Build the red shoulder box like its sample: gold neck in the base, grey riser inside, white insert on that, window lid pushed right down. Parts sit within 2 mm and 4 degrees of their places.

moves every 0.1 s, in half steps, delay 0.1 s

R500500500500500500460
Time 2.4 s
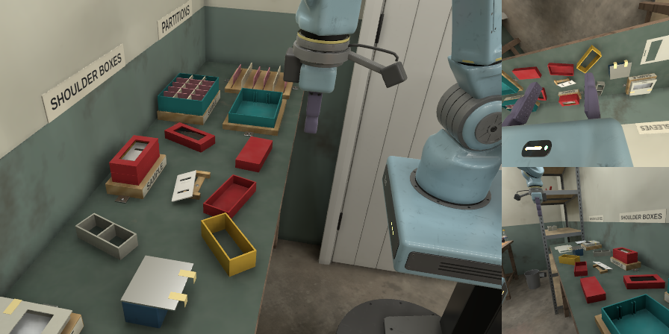C533 R523565378500600500482500402072e581489429

R494510501500506500460
R481526503500514500460
R467548505500522500460
R454566507500532500461
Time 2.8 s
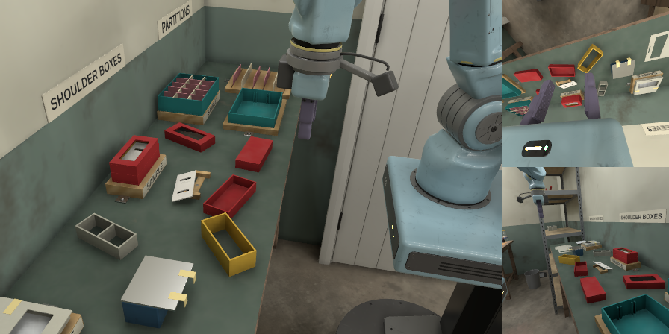C533 R519571378500600500472500404035e576491428

R446580509500540500500
R441586511500544500500
R440588510498546500500
R438588510498546500500
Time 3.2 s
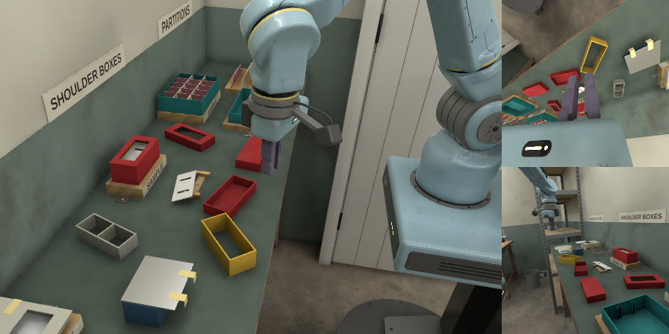C533 R508587380500600500447500415010e565496426

R438588508500544500500
R440588508500544500500
R446580509500540502500
R458566507500530502500
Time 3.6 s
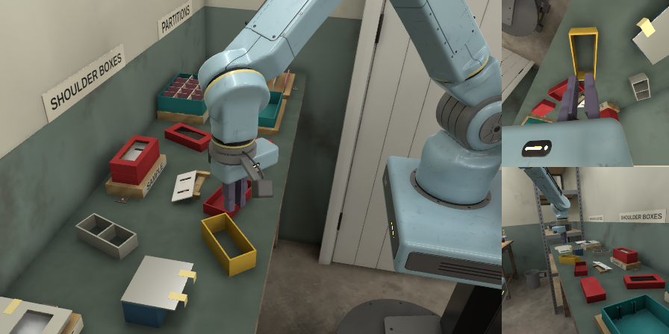C533 R493608382500600500420500440010e548510420

R473550504500520500500e464536494
R483540503500512500500
R489526502500506500500
R498510500500502500500
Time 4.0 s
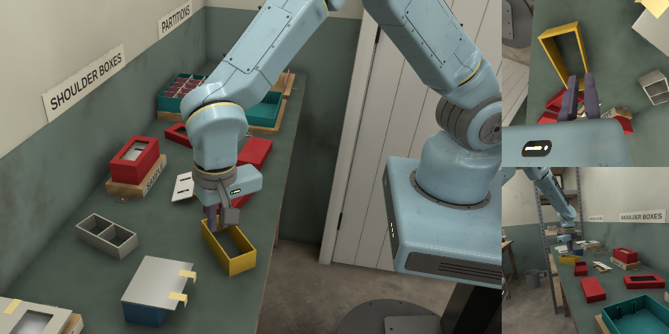C533 R488617383500600500414500449010e542516419

hold
hold
R500500500
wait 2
R498516498
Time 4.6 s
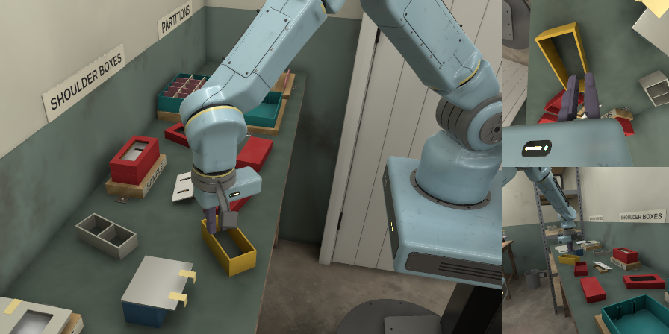C533 R488618383500600500414500450010e542516419

R494530497
R494534499500502500500
R498526500
R502518500
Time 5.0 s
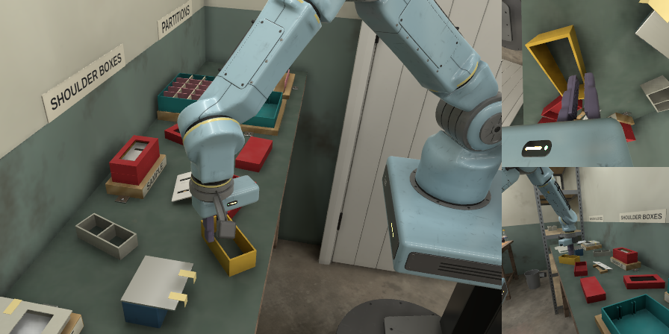C533 R488623383500600500413500450010e539520417

R500512500
R500506500
R500502500
hold
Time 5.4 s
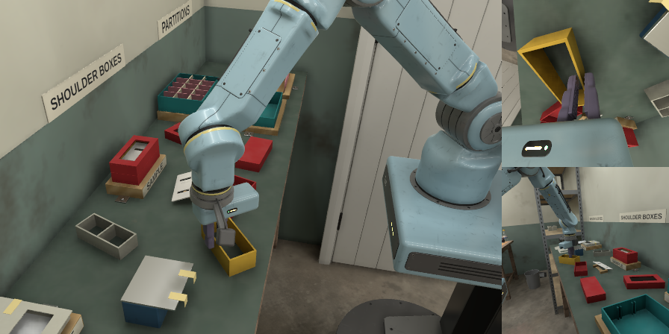C533 R488626383500600500413500450010e538520417

R500500500500500500490
hold
hold
hold
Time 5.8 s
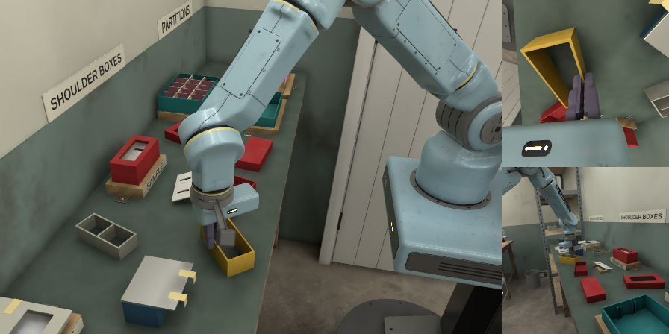C533 R488626383500600500413500450002e538520417

hold
hold
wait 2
R500476502
R499452506500502500500
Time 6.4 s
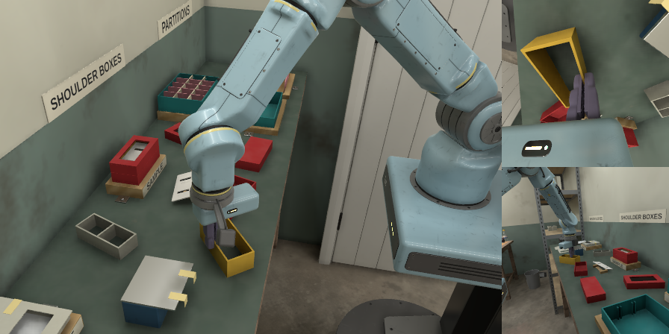C533 R488625383500600500413500450002e539519417

R502444527500518500500
R501452555500536500500
R501470581500554500500
R500488599500566500500
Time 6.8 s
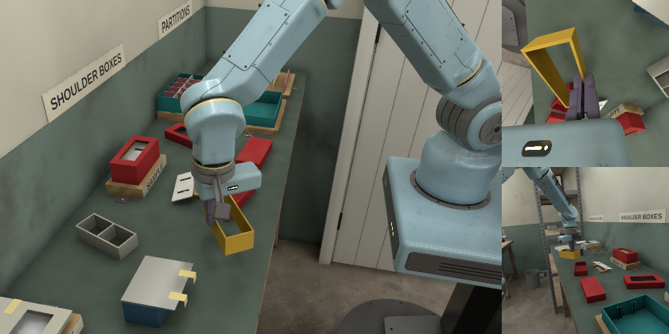C533 R488615389500600500407500463002e544514421

R499498603500570500500
R501500604500570500500e510484540
R502504598500564500500
R500508587500556498500
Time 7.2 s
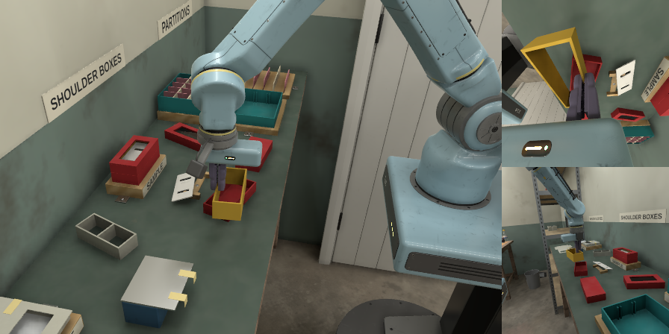C533 R488614413499600500402499520002e547508430

R500514561500540498500
R500520536500524500500
R500516514502512500500
R499506504
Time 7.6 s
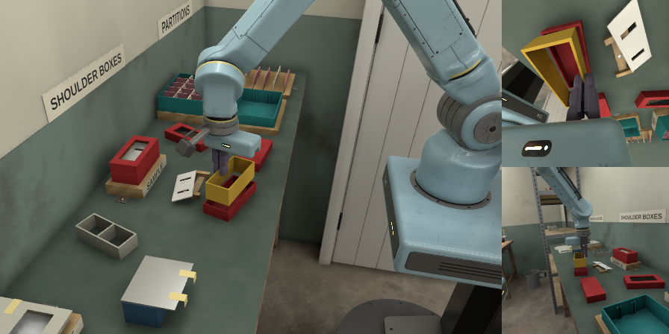C533 R488617425500600500411500545002e546509433

R500500498500500500500
hold
hold
R500500500
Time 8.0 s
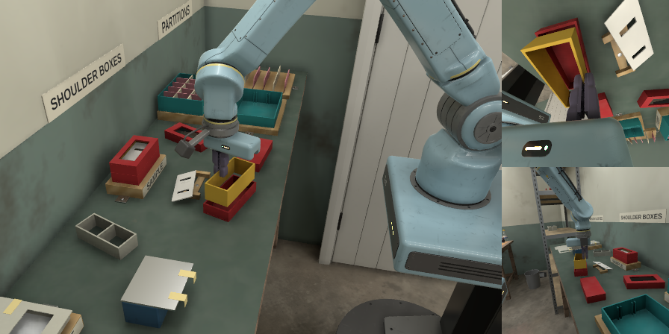C533 R488617425500600500411500546002e546509433

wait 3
R500504498
R500510498498498500500
R500512498
R500512500
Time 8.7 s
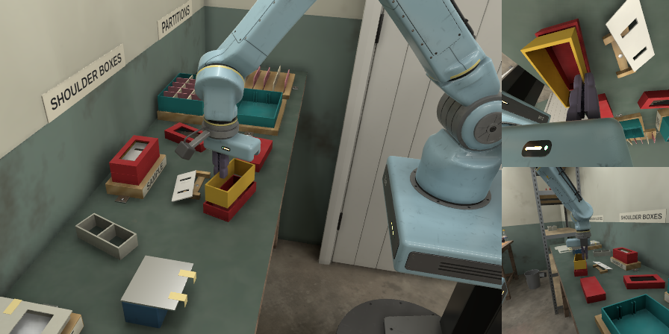C533 R488619425500600499411500545002e545510433

R500514500
R500516500
R500516500
R500516500
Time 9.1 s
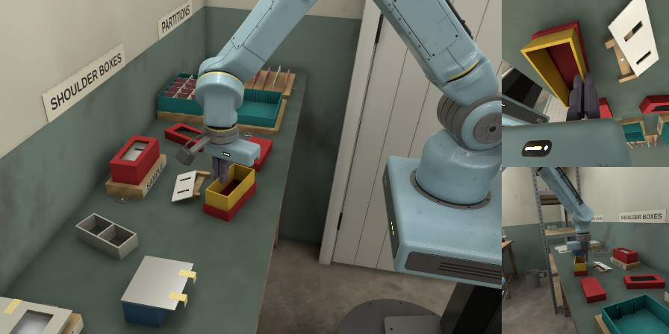C533 R488622425500600499410500545002e543512433

R500516500
R500514500
hold
hold
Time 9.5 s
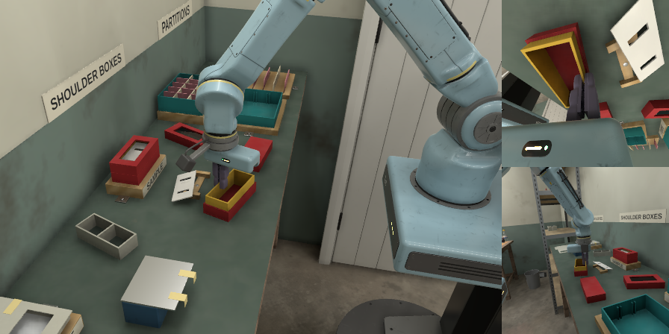C533 R488625425500600499411500545002e542513433

hold
R500502500500500500510
R500502500500500500506
hold
hold
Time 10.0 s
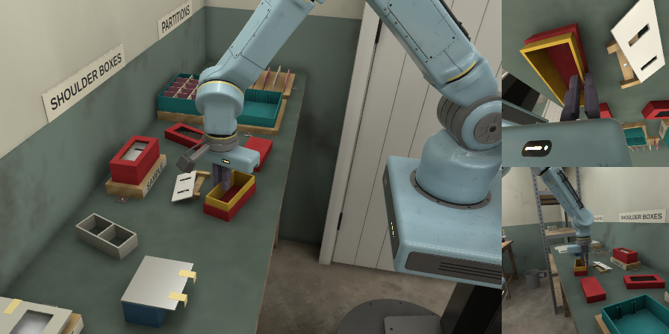C533 R488625425500600499411500545012e542513433

R498500502
R495500503
R492490501
R488474496500500502500
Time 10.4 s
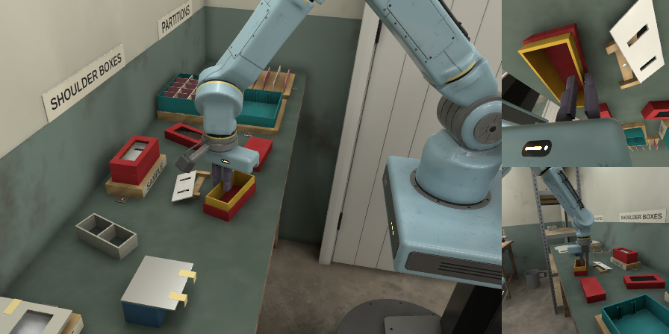C533 R488625425500600499411501545012e542513433

R473470481498502502503
R448478461496502501500
R424492445495502503500
R413496439495504503495
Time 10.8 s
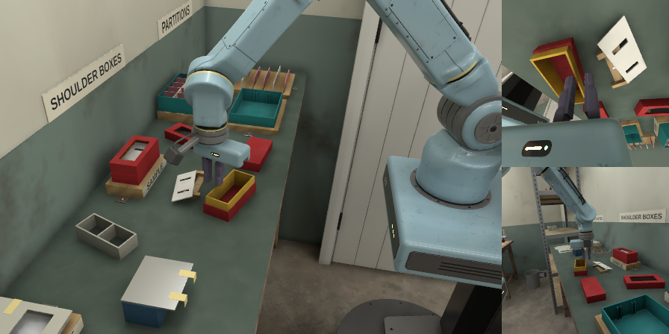C533 R479620419499600497411500545015e539516430

R411496437493504503500
R409498436493502505500e455562480
R409498434493502505500
R409498436493504505500
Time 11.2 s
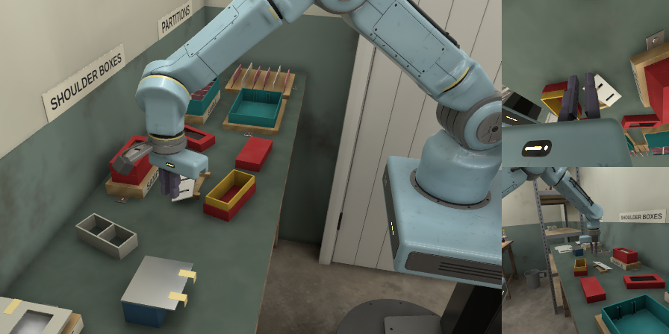C533 R462619407497600493412500547010e532526425

R416500442493504505500
R427504449495502503500
R445508463497502504500
R466516474
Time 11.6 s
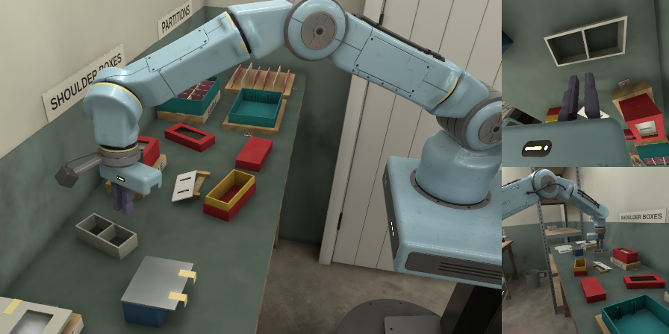C533 R443619393494599489413500550010e522547418

R482514489498500502500
R490508496
hold
hold
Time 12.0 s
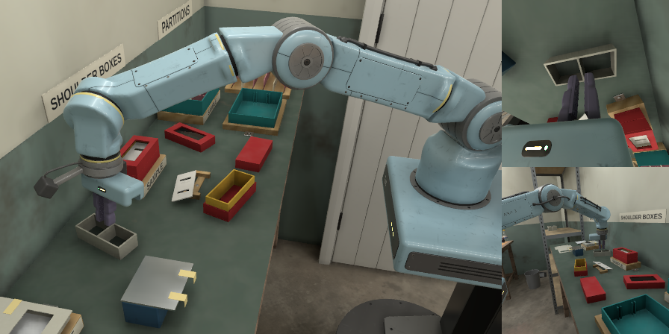C533 R439621391493599488413500550010e520552417

hold
hold
R502510498
R505520495
R503524494
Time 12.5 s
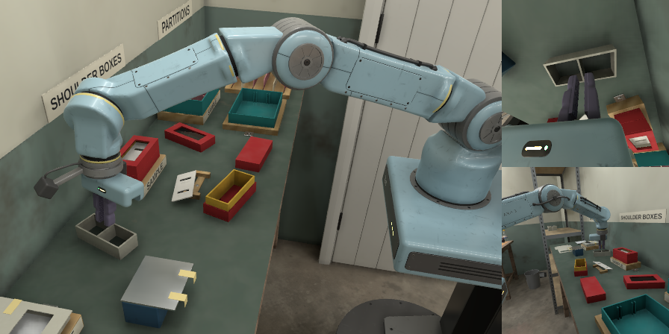C533 R440622391493599488413500550010e520552417

R499522496
R498518498
R498510498
R500504500
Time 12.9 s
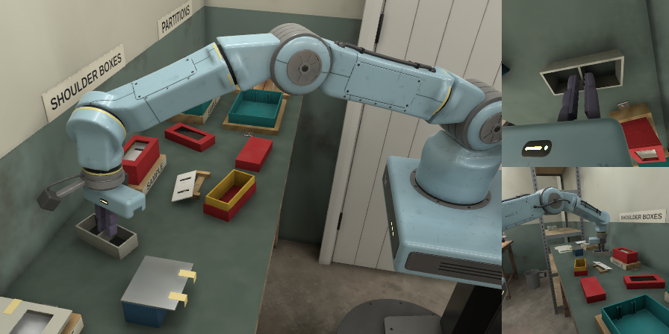C533 R440627390493599488413500550010e519555416

hold
hold
R500500500500500500490
hold
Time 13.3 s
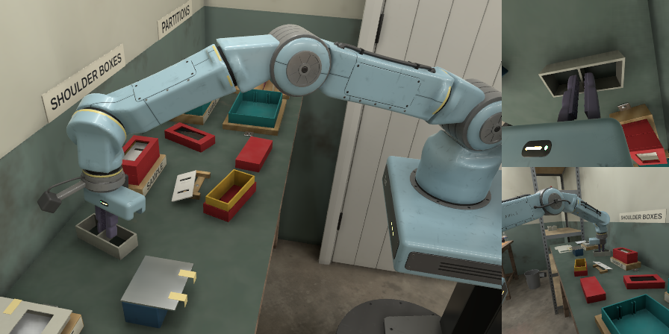C533 R440627390493599488413500550010e519555416

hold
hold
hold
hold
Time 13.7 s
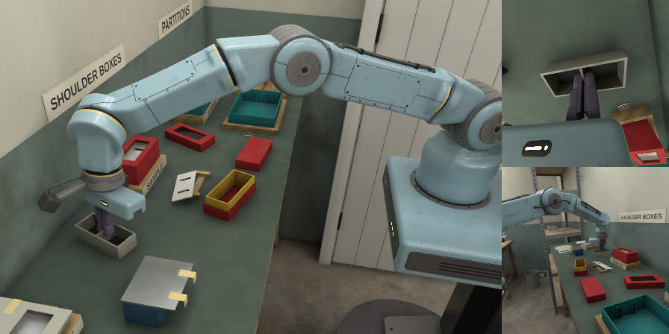C533 R440627390493599488413500550002e519555416

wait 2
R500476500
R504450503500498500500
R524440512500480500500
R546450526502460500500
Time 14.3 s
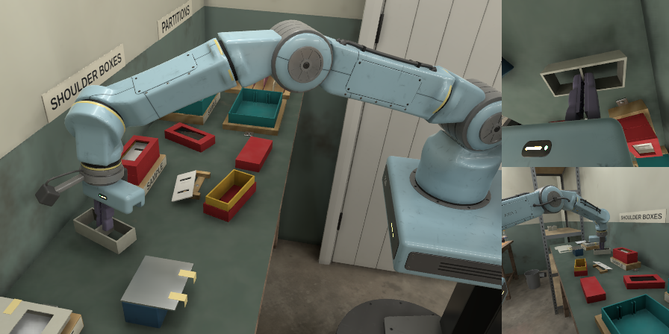C533 R440622390493599488413500549003e520552416

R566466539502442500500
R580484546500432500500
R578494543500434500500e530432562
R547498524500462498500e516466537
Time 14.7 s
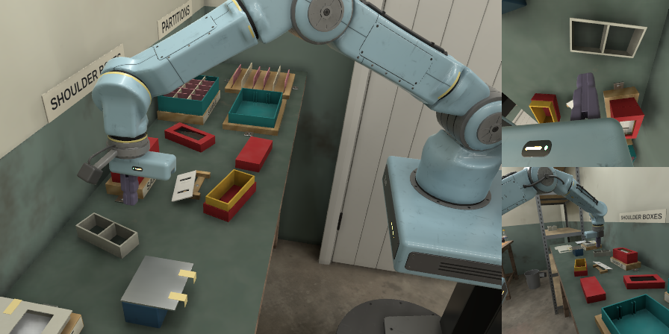C533 R455615399498599486400499505000e529530428

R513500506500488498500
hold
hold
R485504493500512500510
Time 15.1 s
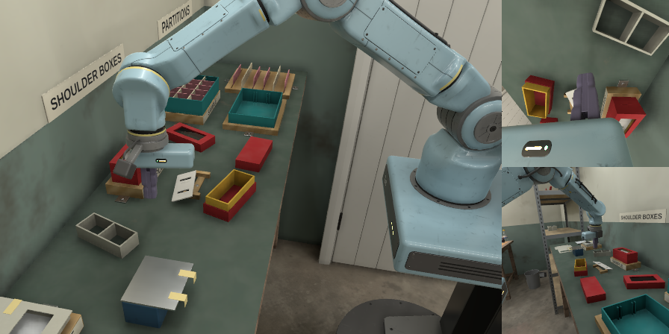C533 R459614401500599486400500494000e529529430

R468508485500526500500
R449512477500542500500
R437514473500552500500
R436518473500552500500
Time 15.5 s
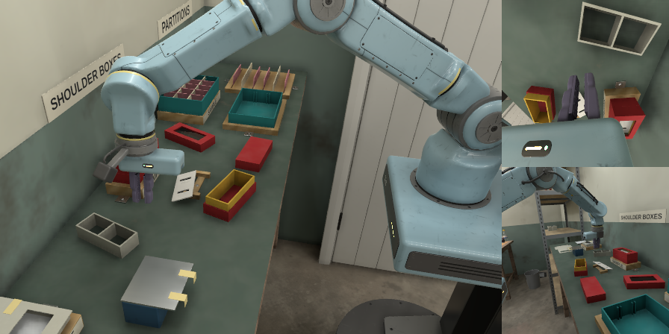C533 R451616397497599487402500518010e525538423

R443520476500546500500
R459522481498532500500
R476522488498520500500
R488514496
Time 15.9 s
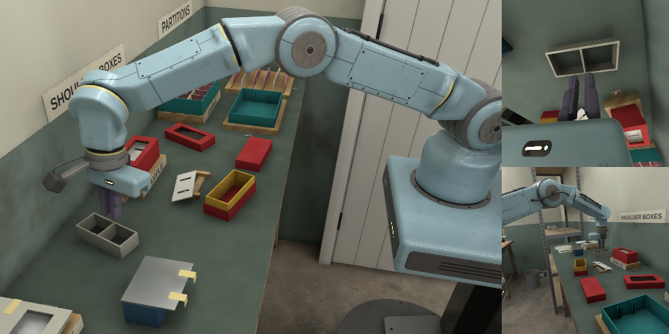C533 R441620393494599488410500544010e520549418

R496504499
hold
hold
hold
R501508496502500502500
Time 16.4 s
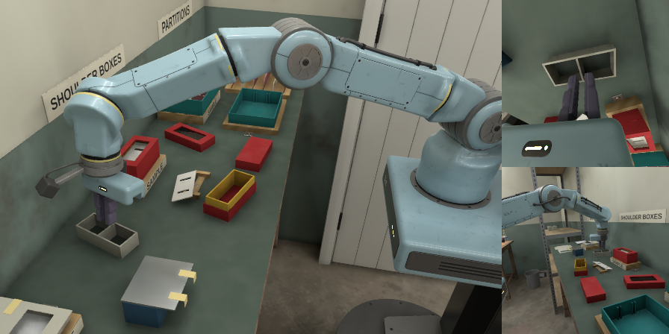C533 R439621392494599487412501548010e520552417

R503518492
R503522492
R500522498
R498516498
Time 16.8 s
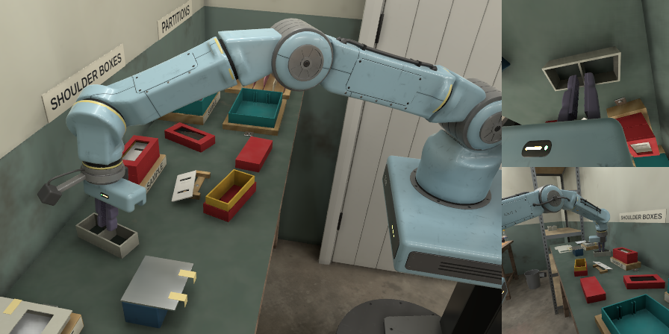C533 R440625391493599488412499548010e520553417

R498510498
hold
R500502500
R500500500500500500490
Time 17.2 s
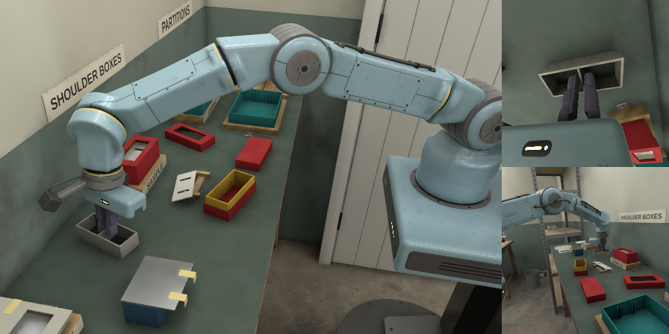C533 R440627390493599488412499548010e519554416

hold
hold
hold
hold
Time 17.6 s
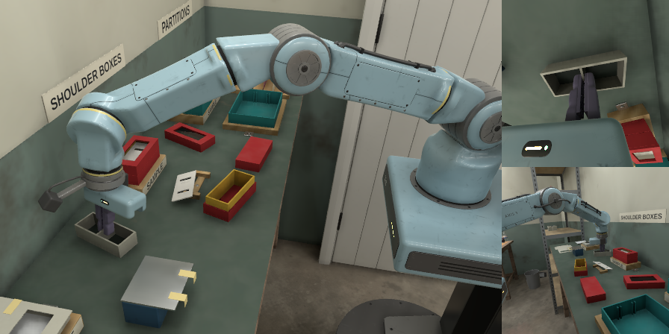C533 R440627390493599488412499548002e519554416

hold
hold
hold
R500476500
R504454503500496500500
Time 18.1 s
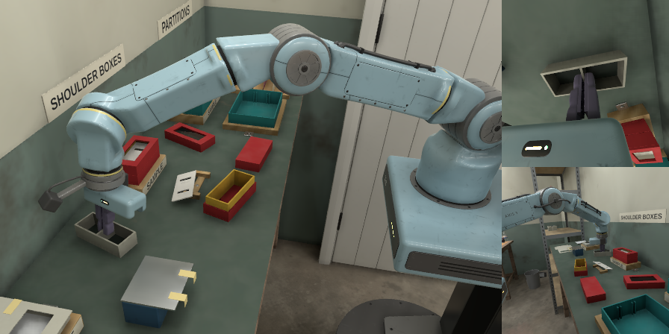C533 R440626390493599488412499548002e519554416

R524442512500480500500
R548452526500462500500
R569466538500444500500
R580484544500432498500e533422560
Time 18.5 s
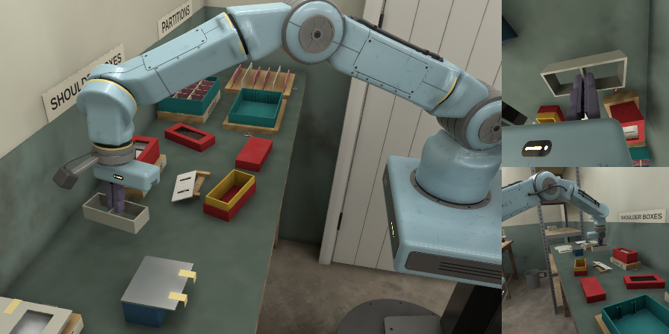C533 R449615396496599487403499523002e525537422

R584494546500430498500
R585496549500428500500
R587496549500428500500
R585496549502428498500
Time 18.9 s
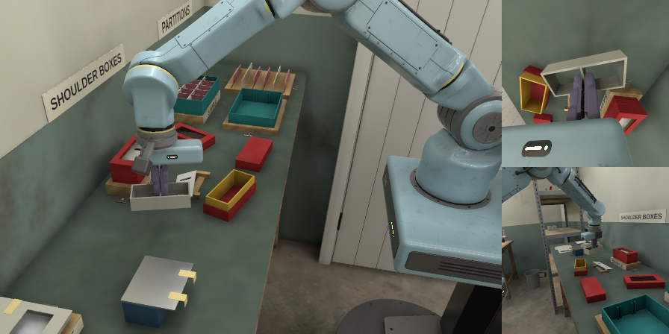C533 R467614406503599487405499470002e533523435

R585496549502428498500
R583496548500428498500
R579498548500432500500
R574500545500438500500
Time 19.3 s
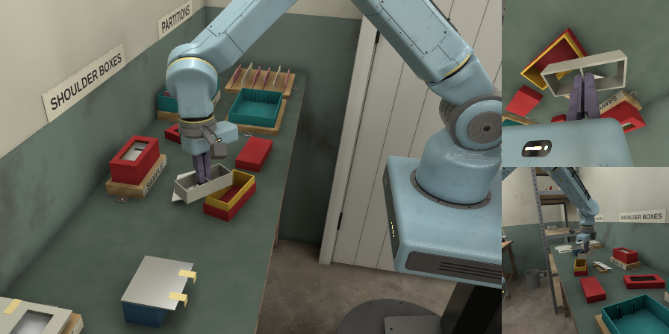C533 R483614416509599490429500430002e539516443

R556504531500452498500
R535510522500470498500
R516508511500486500500
hold
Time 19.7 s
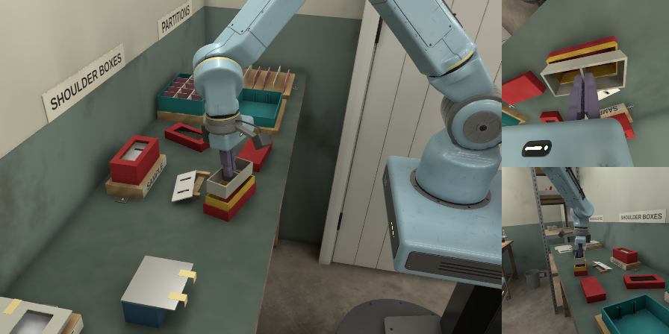C533 R494615422512599493454500411002e545511449

hold
R498502500
hold
hold
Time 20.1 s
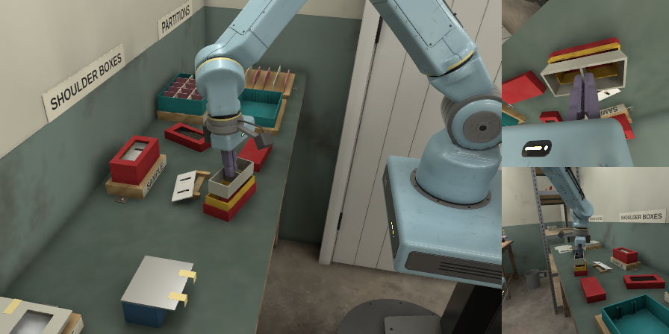C533 R494615422512599494455500411002e545511449

hold
R500504500500498498500
R500510502e491508507
R498512502e491510507
R500512500e494508501
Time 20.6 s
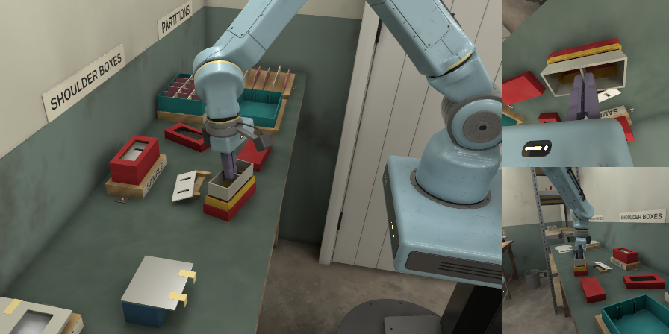C533 R494617422513599494455500411002e543513450

R500514498e494506499
R500516500e492508501
R500520502e490510500
R500522500e490512500
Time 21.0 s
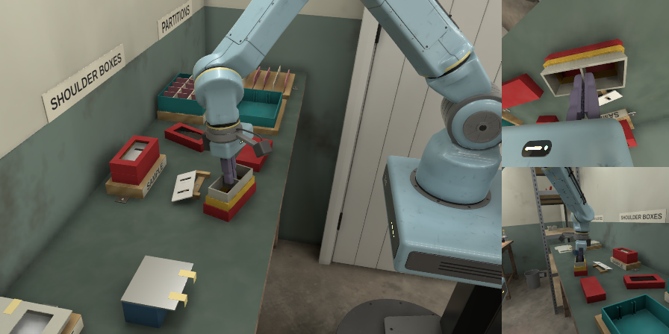C533 R494621422513599494455500411002e541514450

R500524500e488512500
R500524500e488512498
R500524500e488512498
R500520500e490510500
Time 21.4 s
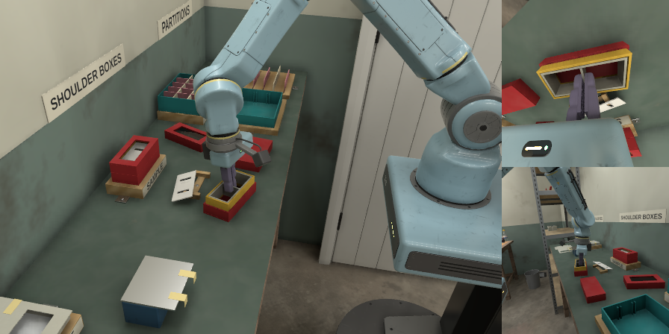C533 R494626422513599494455500411002e539517450

Re494506501
R500502500
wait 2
R500502500500500500510
R500502500500500500506
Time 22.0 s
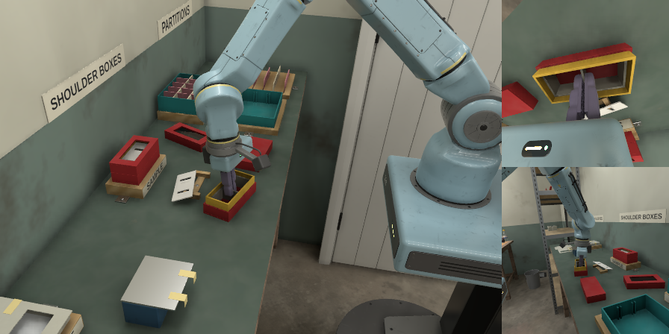C533 R494627422513599494455500411002e538518450

hold
hold
R500500498
R497500493
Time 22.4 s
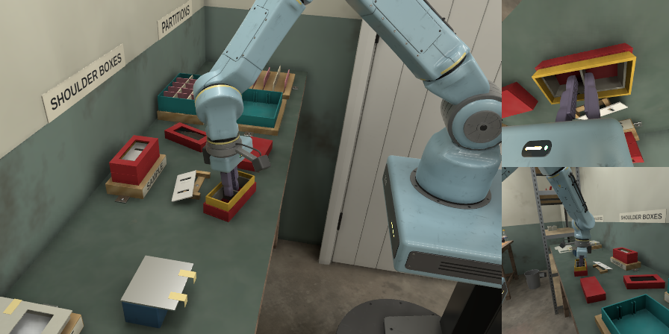C533 R494627422513599494455500411012e538518450

R495488493
R494466499
R483452505504510499500
R461452506509528497500
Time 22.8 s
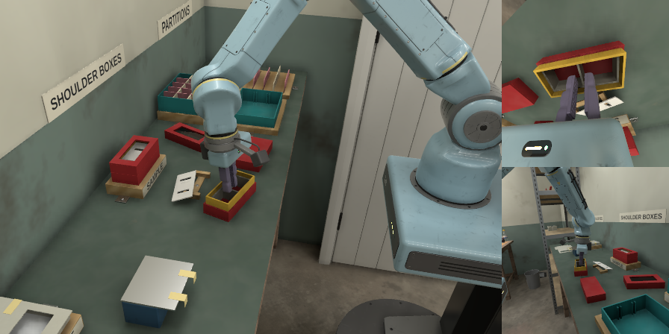C533 R492621422513599495453502412012e540515449

R440464504513546494540
R426482508518560491500
R420496507518568489500
R418502505516572486500
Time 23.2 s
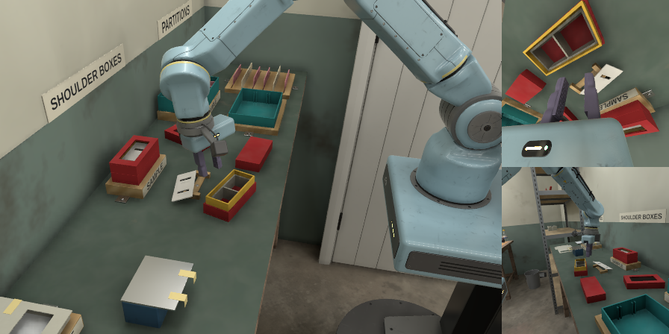C533 R477616423518598500421514440040e534522441

R424504506513568484500e445580477
R431510503511564484500e446588483
R449524502509552485500
R472540499504538490500
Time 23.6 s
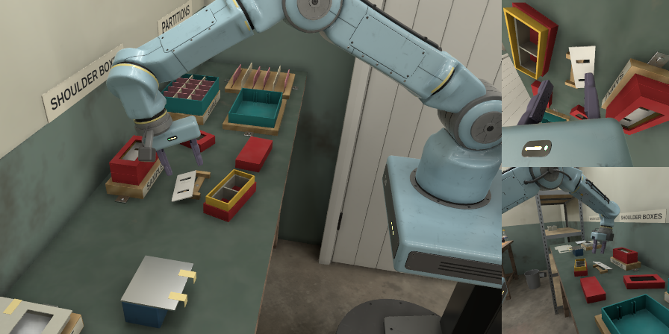C533 R462618423529596497405528484052e523540436

R492546499501522494500
R504542499500508498500
R507530497
R504514499
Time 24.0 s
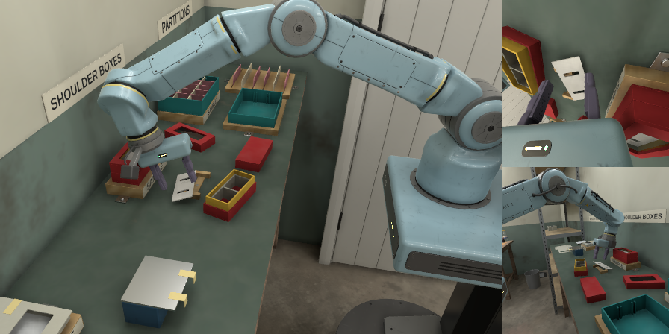C533 R462627423531595495405531494052e520546436

R500502500500500500500
hold
hold
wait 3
R507508497
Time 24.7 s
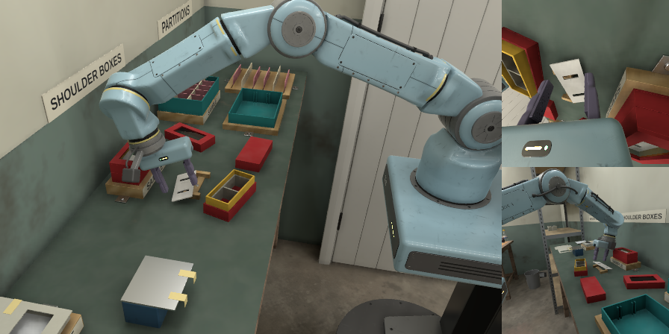C533 R462627423531595495405531494052e520546436

R511516496500502502500
R509518495
R507514497
R504510499
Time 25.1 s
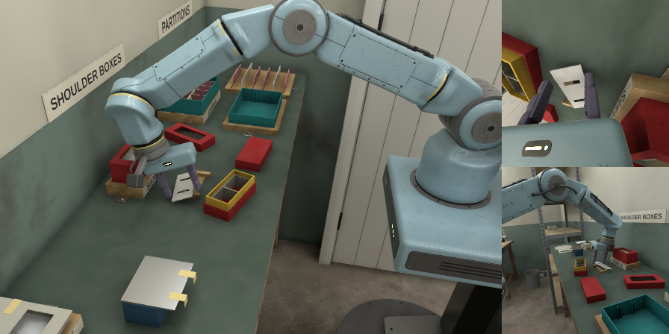C533 R464630422530595495405530495052e520545436

hold
hold
R500500500500500500490
hold
hold
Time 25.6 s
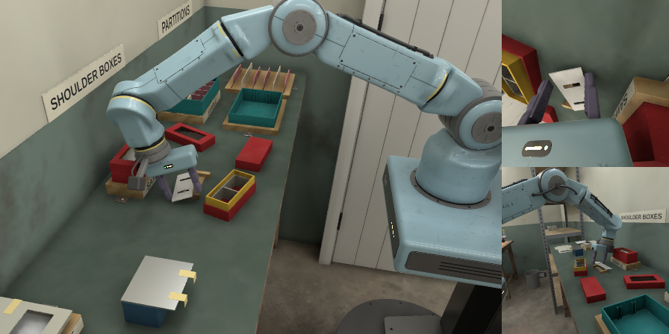C533 R464631422530595494405530495049e520545436

hold
R500500500500500500497
hold
hold
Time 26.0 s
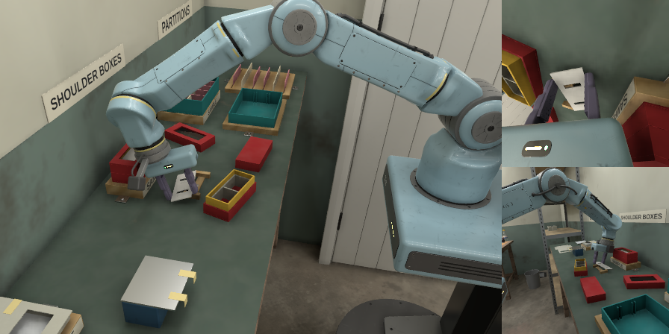C533 R464631422530595494405530495043e520545436

R500476500
R506452499500504500500
R528448492499518508500
R549458486496534513500
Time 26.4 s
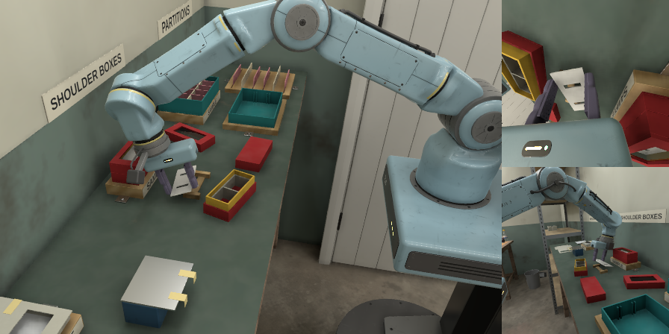C533 R465624422529595493404529497043e524537436

R561462484495542517500
R568472483497548520500
R567482485499548520500e568416503
R555492489500538514500
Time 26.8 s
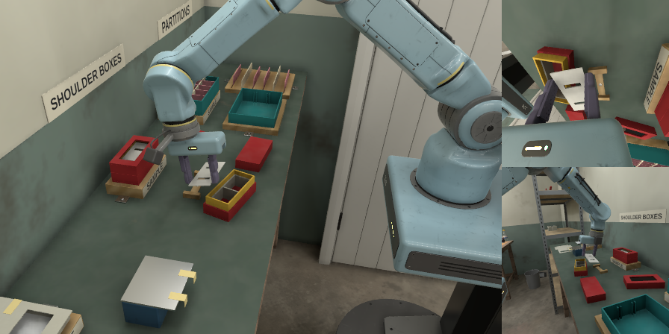C533 R477618419514598485405518524043e535521438

R535500494500526510500
R517504495499514506500
hold
hold
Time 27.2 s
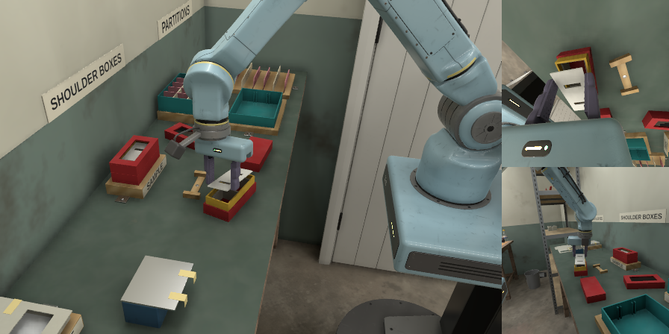C533 R485617417502598482411510544043e543512437

hold
hold
R500500500
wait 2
R500504498500498500500
R501508496
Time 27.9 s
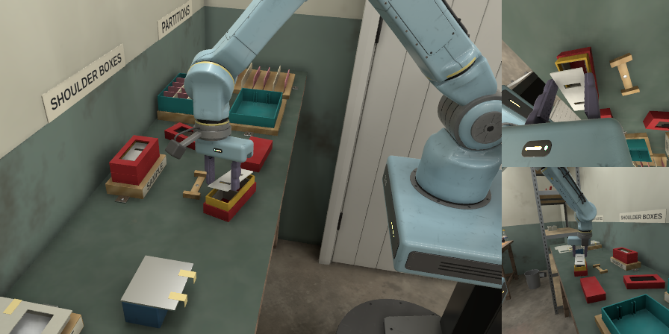C533 R485618417502598482411510544043e543512437

R501510496500498500500
R500510498
R498506502
R497504504
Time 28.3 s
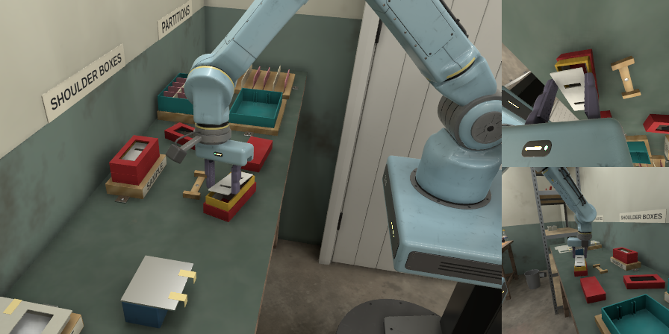C533 R485620416503598482410510542043e542513437

R497502504501502504500
R498500502504502511500
R500498500506502513500
R502500500506502511500
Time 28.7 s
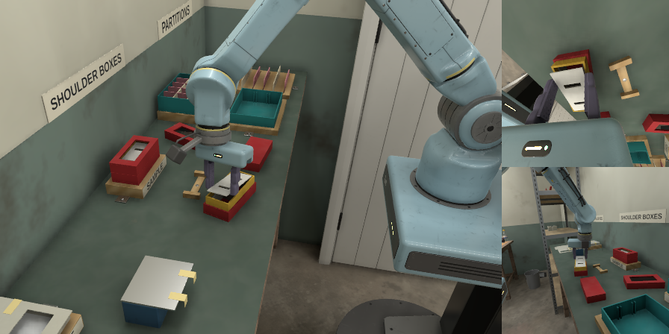C533 R485620417497599484410504543043e543512436

R502506500
R502508502502500502500
R501506504
R502504502
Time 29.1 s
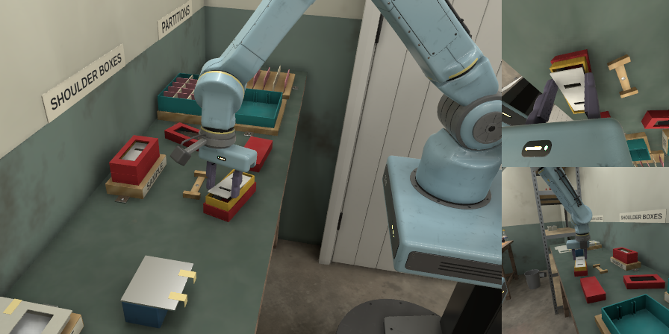C533 R485621417493599487410500544043e544511435

R502502502
hold
hold
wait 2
R500500500500500500508
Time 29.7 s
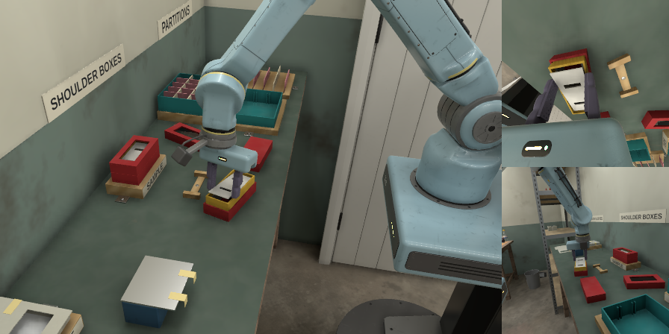C533 R485621418493599487410500544043e544511435

hold
hold
hold
hold
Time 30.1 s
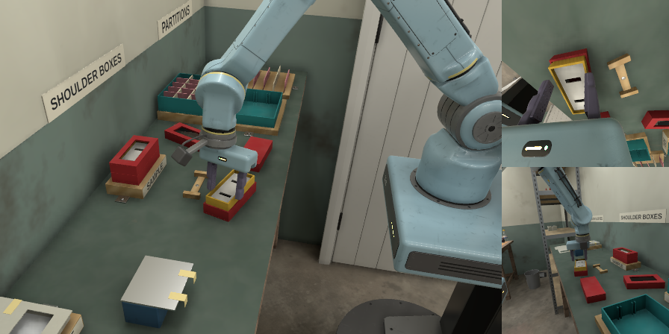C533 R485621418493599487410500544051e544511435

R498500502
hold
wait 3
R496488513500492500500
R489476531502480498515
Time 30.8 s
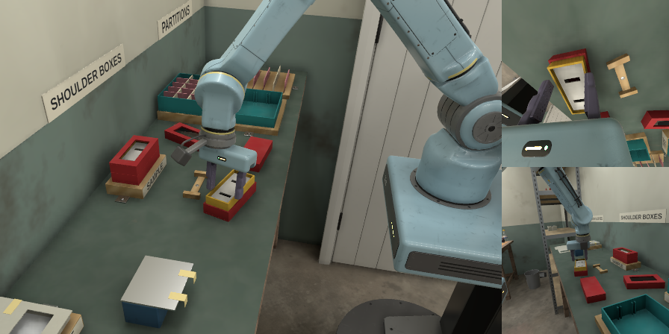C533 R485621418493599487410500543051e544511436

R478480561504460499500
R466494584506442499500
R457500602506430499500
R456500608508424499500
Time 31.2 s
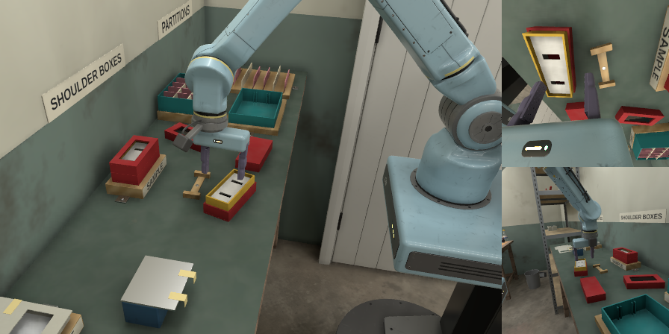C533 R481618430498599488401500517066e542513444

R455502610508422501500
R453502610508422503500
R454502608507424505500
R456502604507426505500
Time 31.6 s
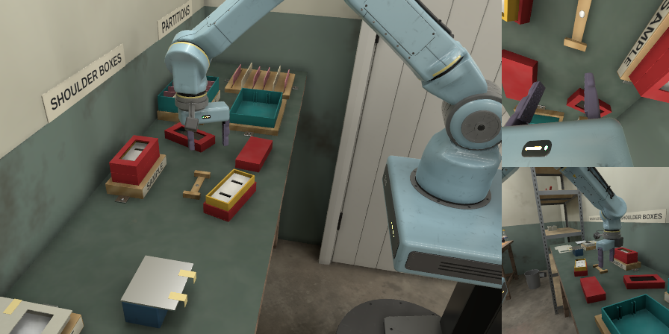C533 R470618457502600495411500454066e536524462

R460506595507434505500
R468512574505446505500e490540547
R478520547503464505500
R488524526502482502500
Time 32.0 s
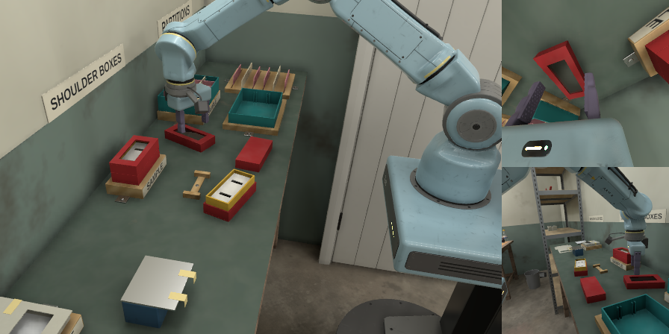C533 R462620476501600500441500420066e534532472

R494516509502492500500
hold
hold
hold
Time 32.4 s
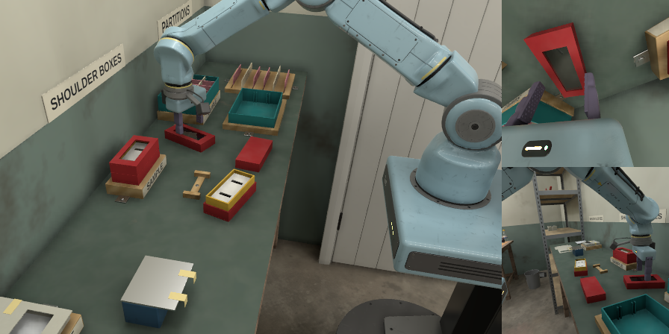C533 R461622478500600501445501416066e533534472

hold
R500510500498500502500
R500520502498502502500
R500528502
R500526502
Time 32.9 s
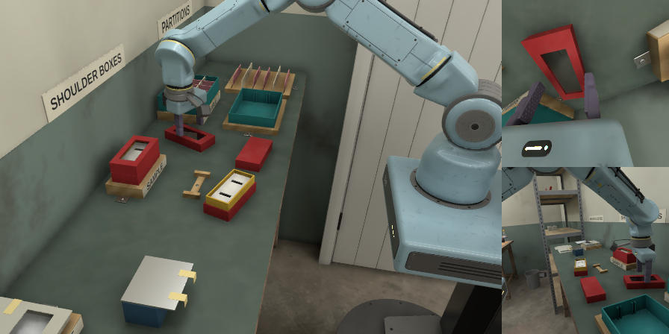C533 R461625478500600500444500417066e532536473

R500520500
R500512500
R500506500
hold
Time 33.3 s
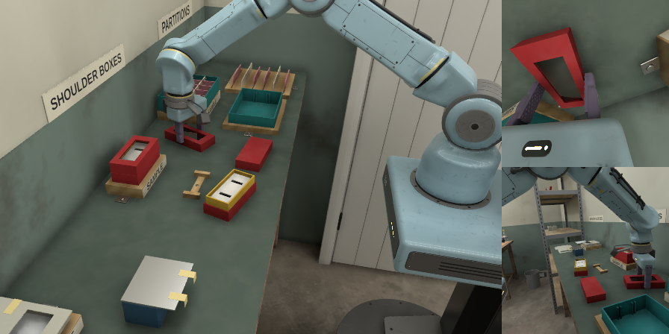C533 R461629478500600500444500417066e531537474

R500500500500500500490
hold
hold
R500500500500500500497
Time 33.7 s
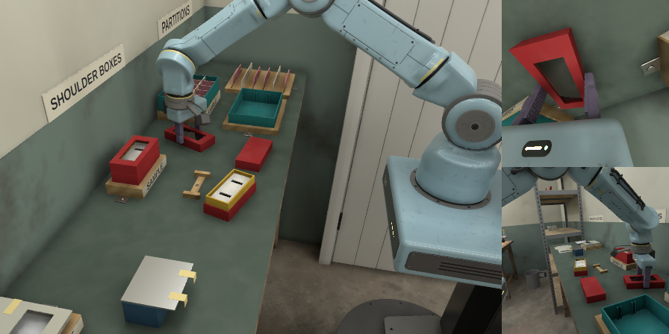C533 R461629478500600500444500417058e531537474

hold
hold
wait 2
R502476498500498500500
R505452493500494500500
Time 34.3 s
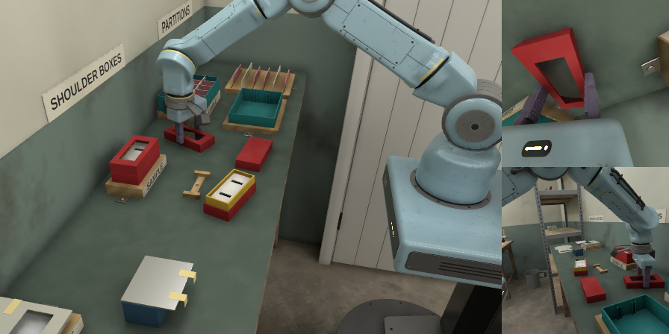C533 R461629478500600500445500417057e532536473

R522448467500474500500
R540460440500450500500
R553476422500436500500
R561486413500428500500
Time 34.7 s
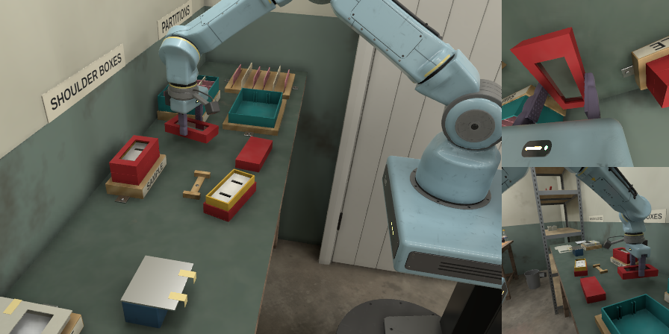C533 R467619469499600500468499405057e538525470

R559492410500428500500
R559492410500428500500e525464486
R561492411500428500500e523468485
R561492413500428500500e521470481
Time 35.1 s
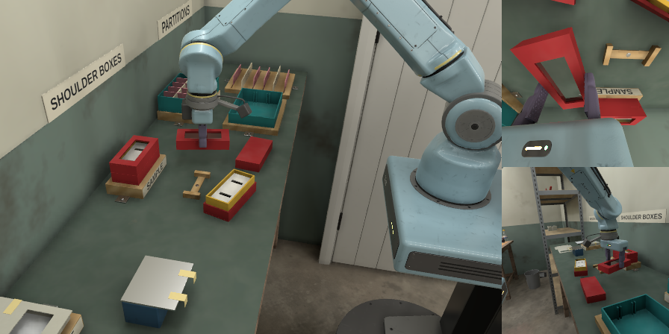C533 R480617450500600500522500403057e544517466

R561494411500428500500e518474477
R559494412500428500500e514478476
R559494414500430500500e512482476
R553496422500436500500e508486477
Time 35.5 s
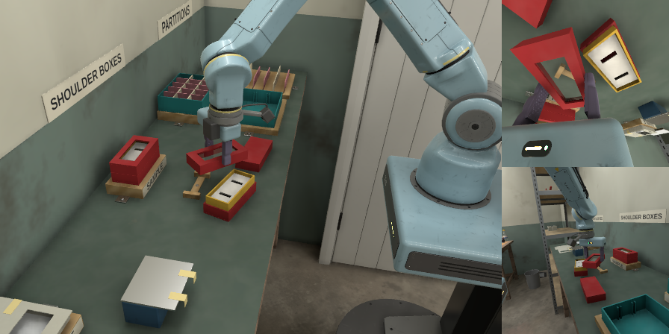C533 R493616431500600500570500429057e547512461

R540504442500452500500
R524508463500470500500
R511508482498486500500
R503502494498496500500
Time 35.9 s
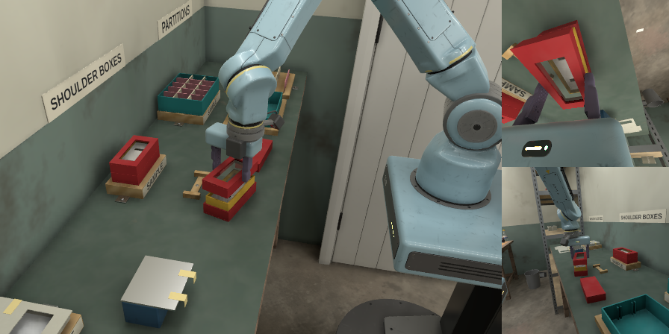C533 R501617419500600500589500455057e547511458

hold
hold
hold
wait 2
R497506504
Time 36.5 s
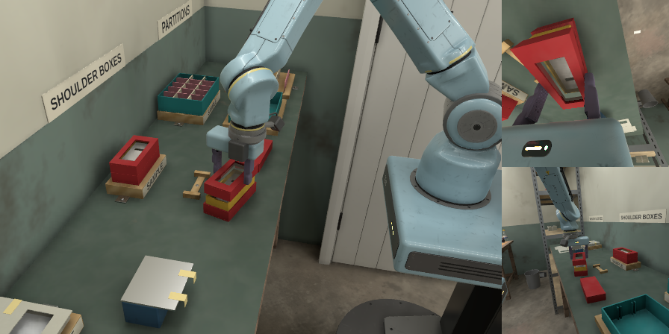C533 R501617419500600500589500455057e547511458

R495512505502502498500
R497512504
R500512500
R500512500
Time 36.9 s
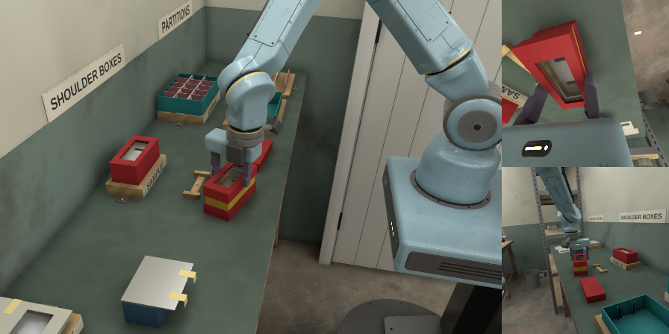C533 R500620420501600501589500454057e545512458

R500512500500500500495
R500512500
R500514500
R500514500
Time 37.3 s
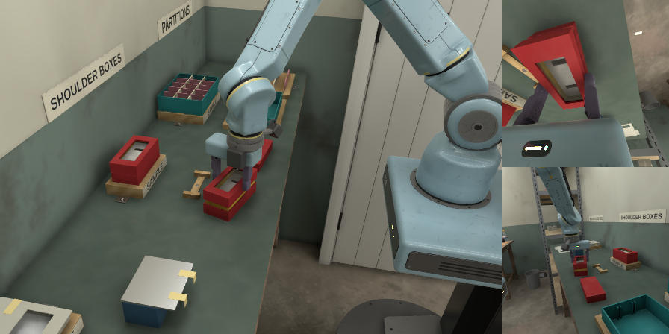C533 R500622420500600501589500454057e544513458

R500514500
R500514500
R500512500
R500510500
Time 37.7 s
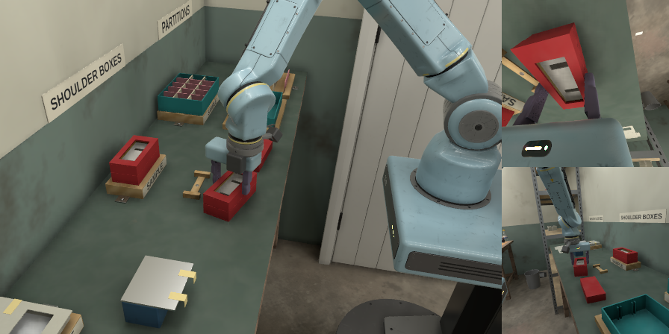C533 R500624420500600501589500454057e543515457

hold
R500510500
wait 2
R502506500498500498510
R502502500498500498509
R502498498500500500500
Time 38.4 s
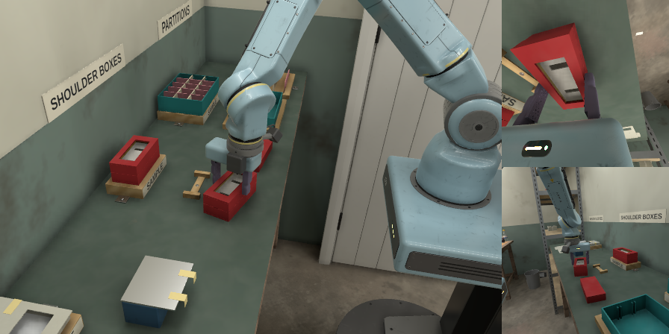C533 R500625420501600501589499454064e543515457

R505492497
R503474496
R502452500
R512434504
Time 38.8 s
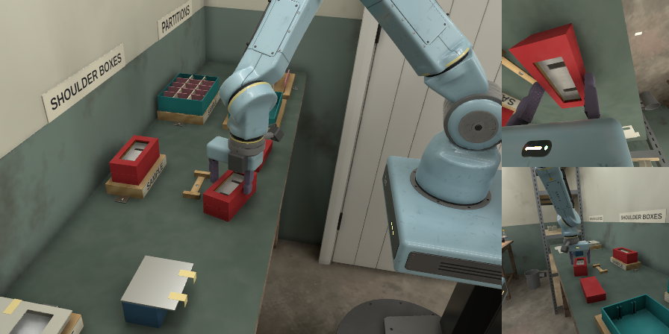C533 R501620419500600501589500454066e546512457

R526426504500500500506
R545428507
R561436510
R555454509
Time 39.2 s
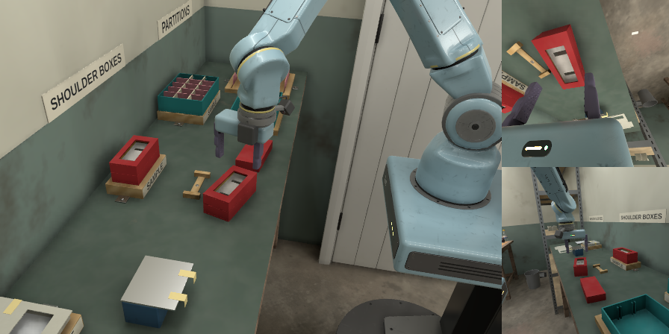C533 R508605421500600501589500454072e561500458

R539470507
R520486503
hold
R500500500
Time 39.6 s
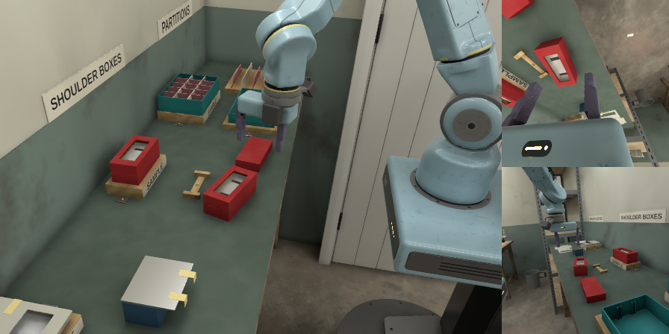C533 R515599422500600500589500454072e567496457

hold
hold
hold
hold
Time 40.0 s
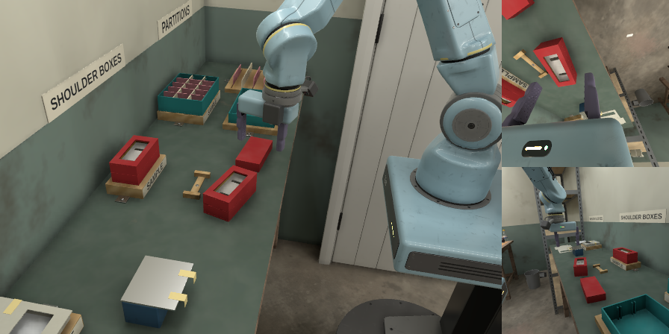C533 R515599422501600500589500454072e568496457

hold
hold
hold
hold
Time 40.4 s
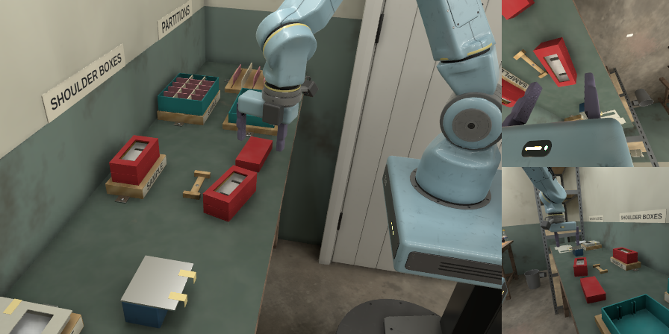C533 R515599422501600500589500454072e567496457

done
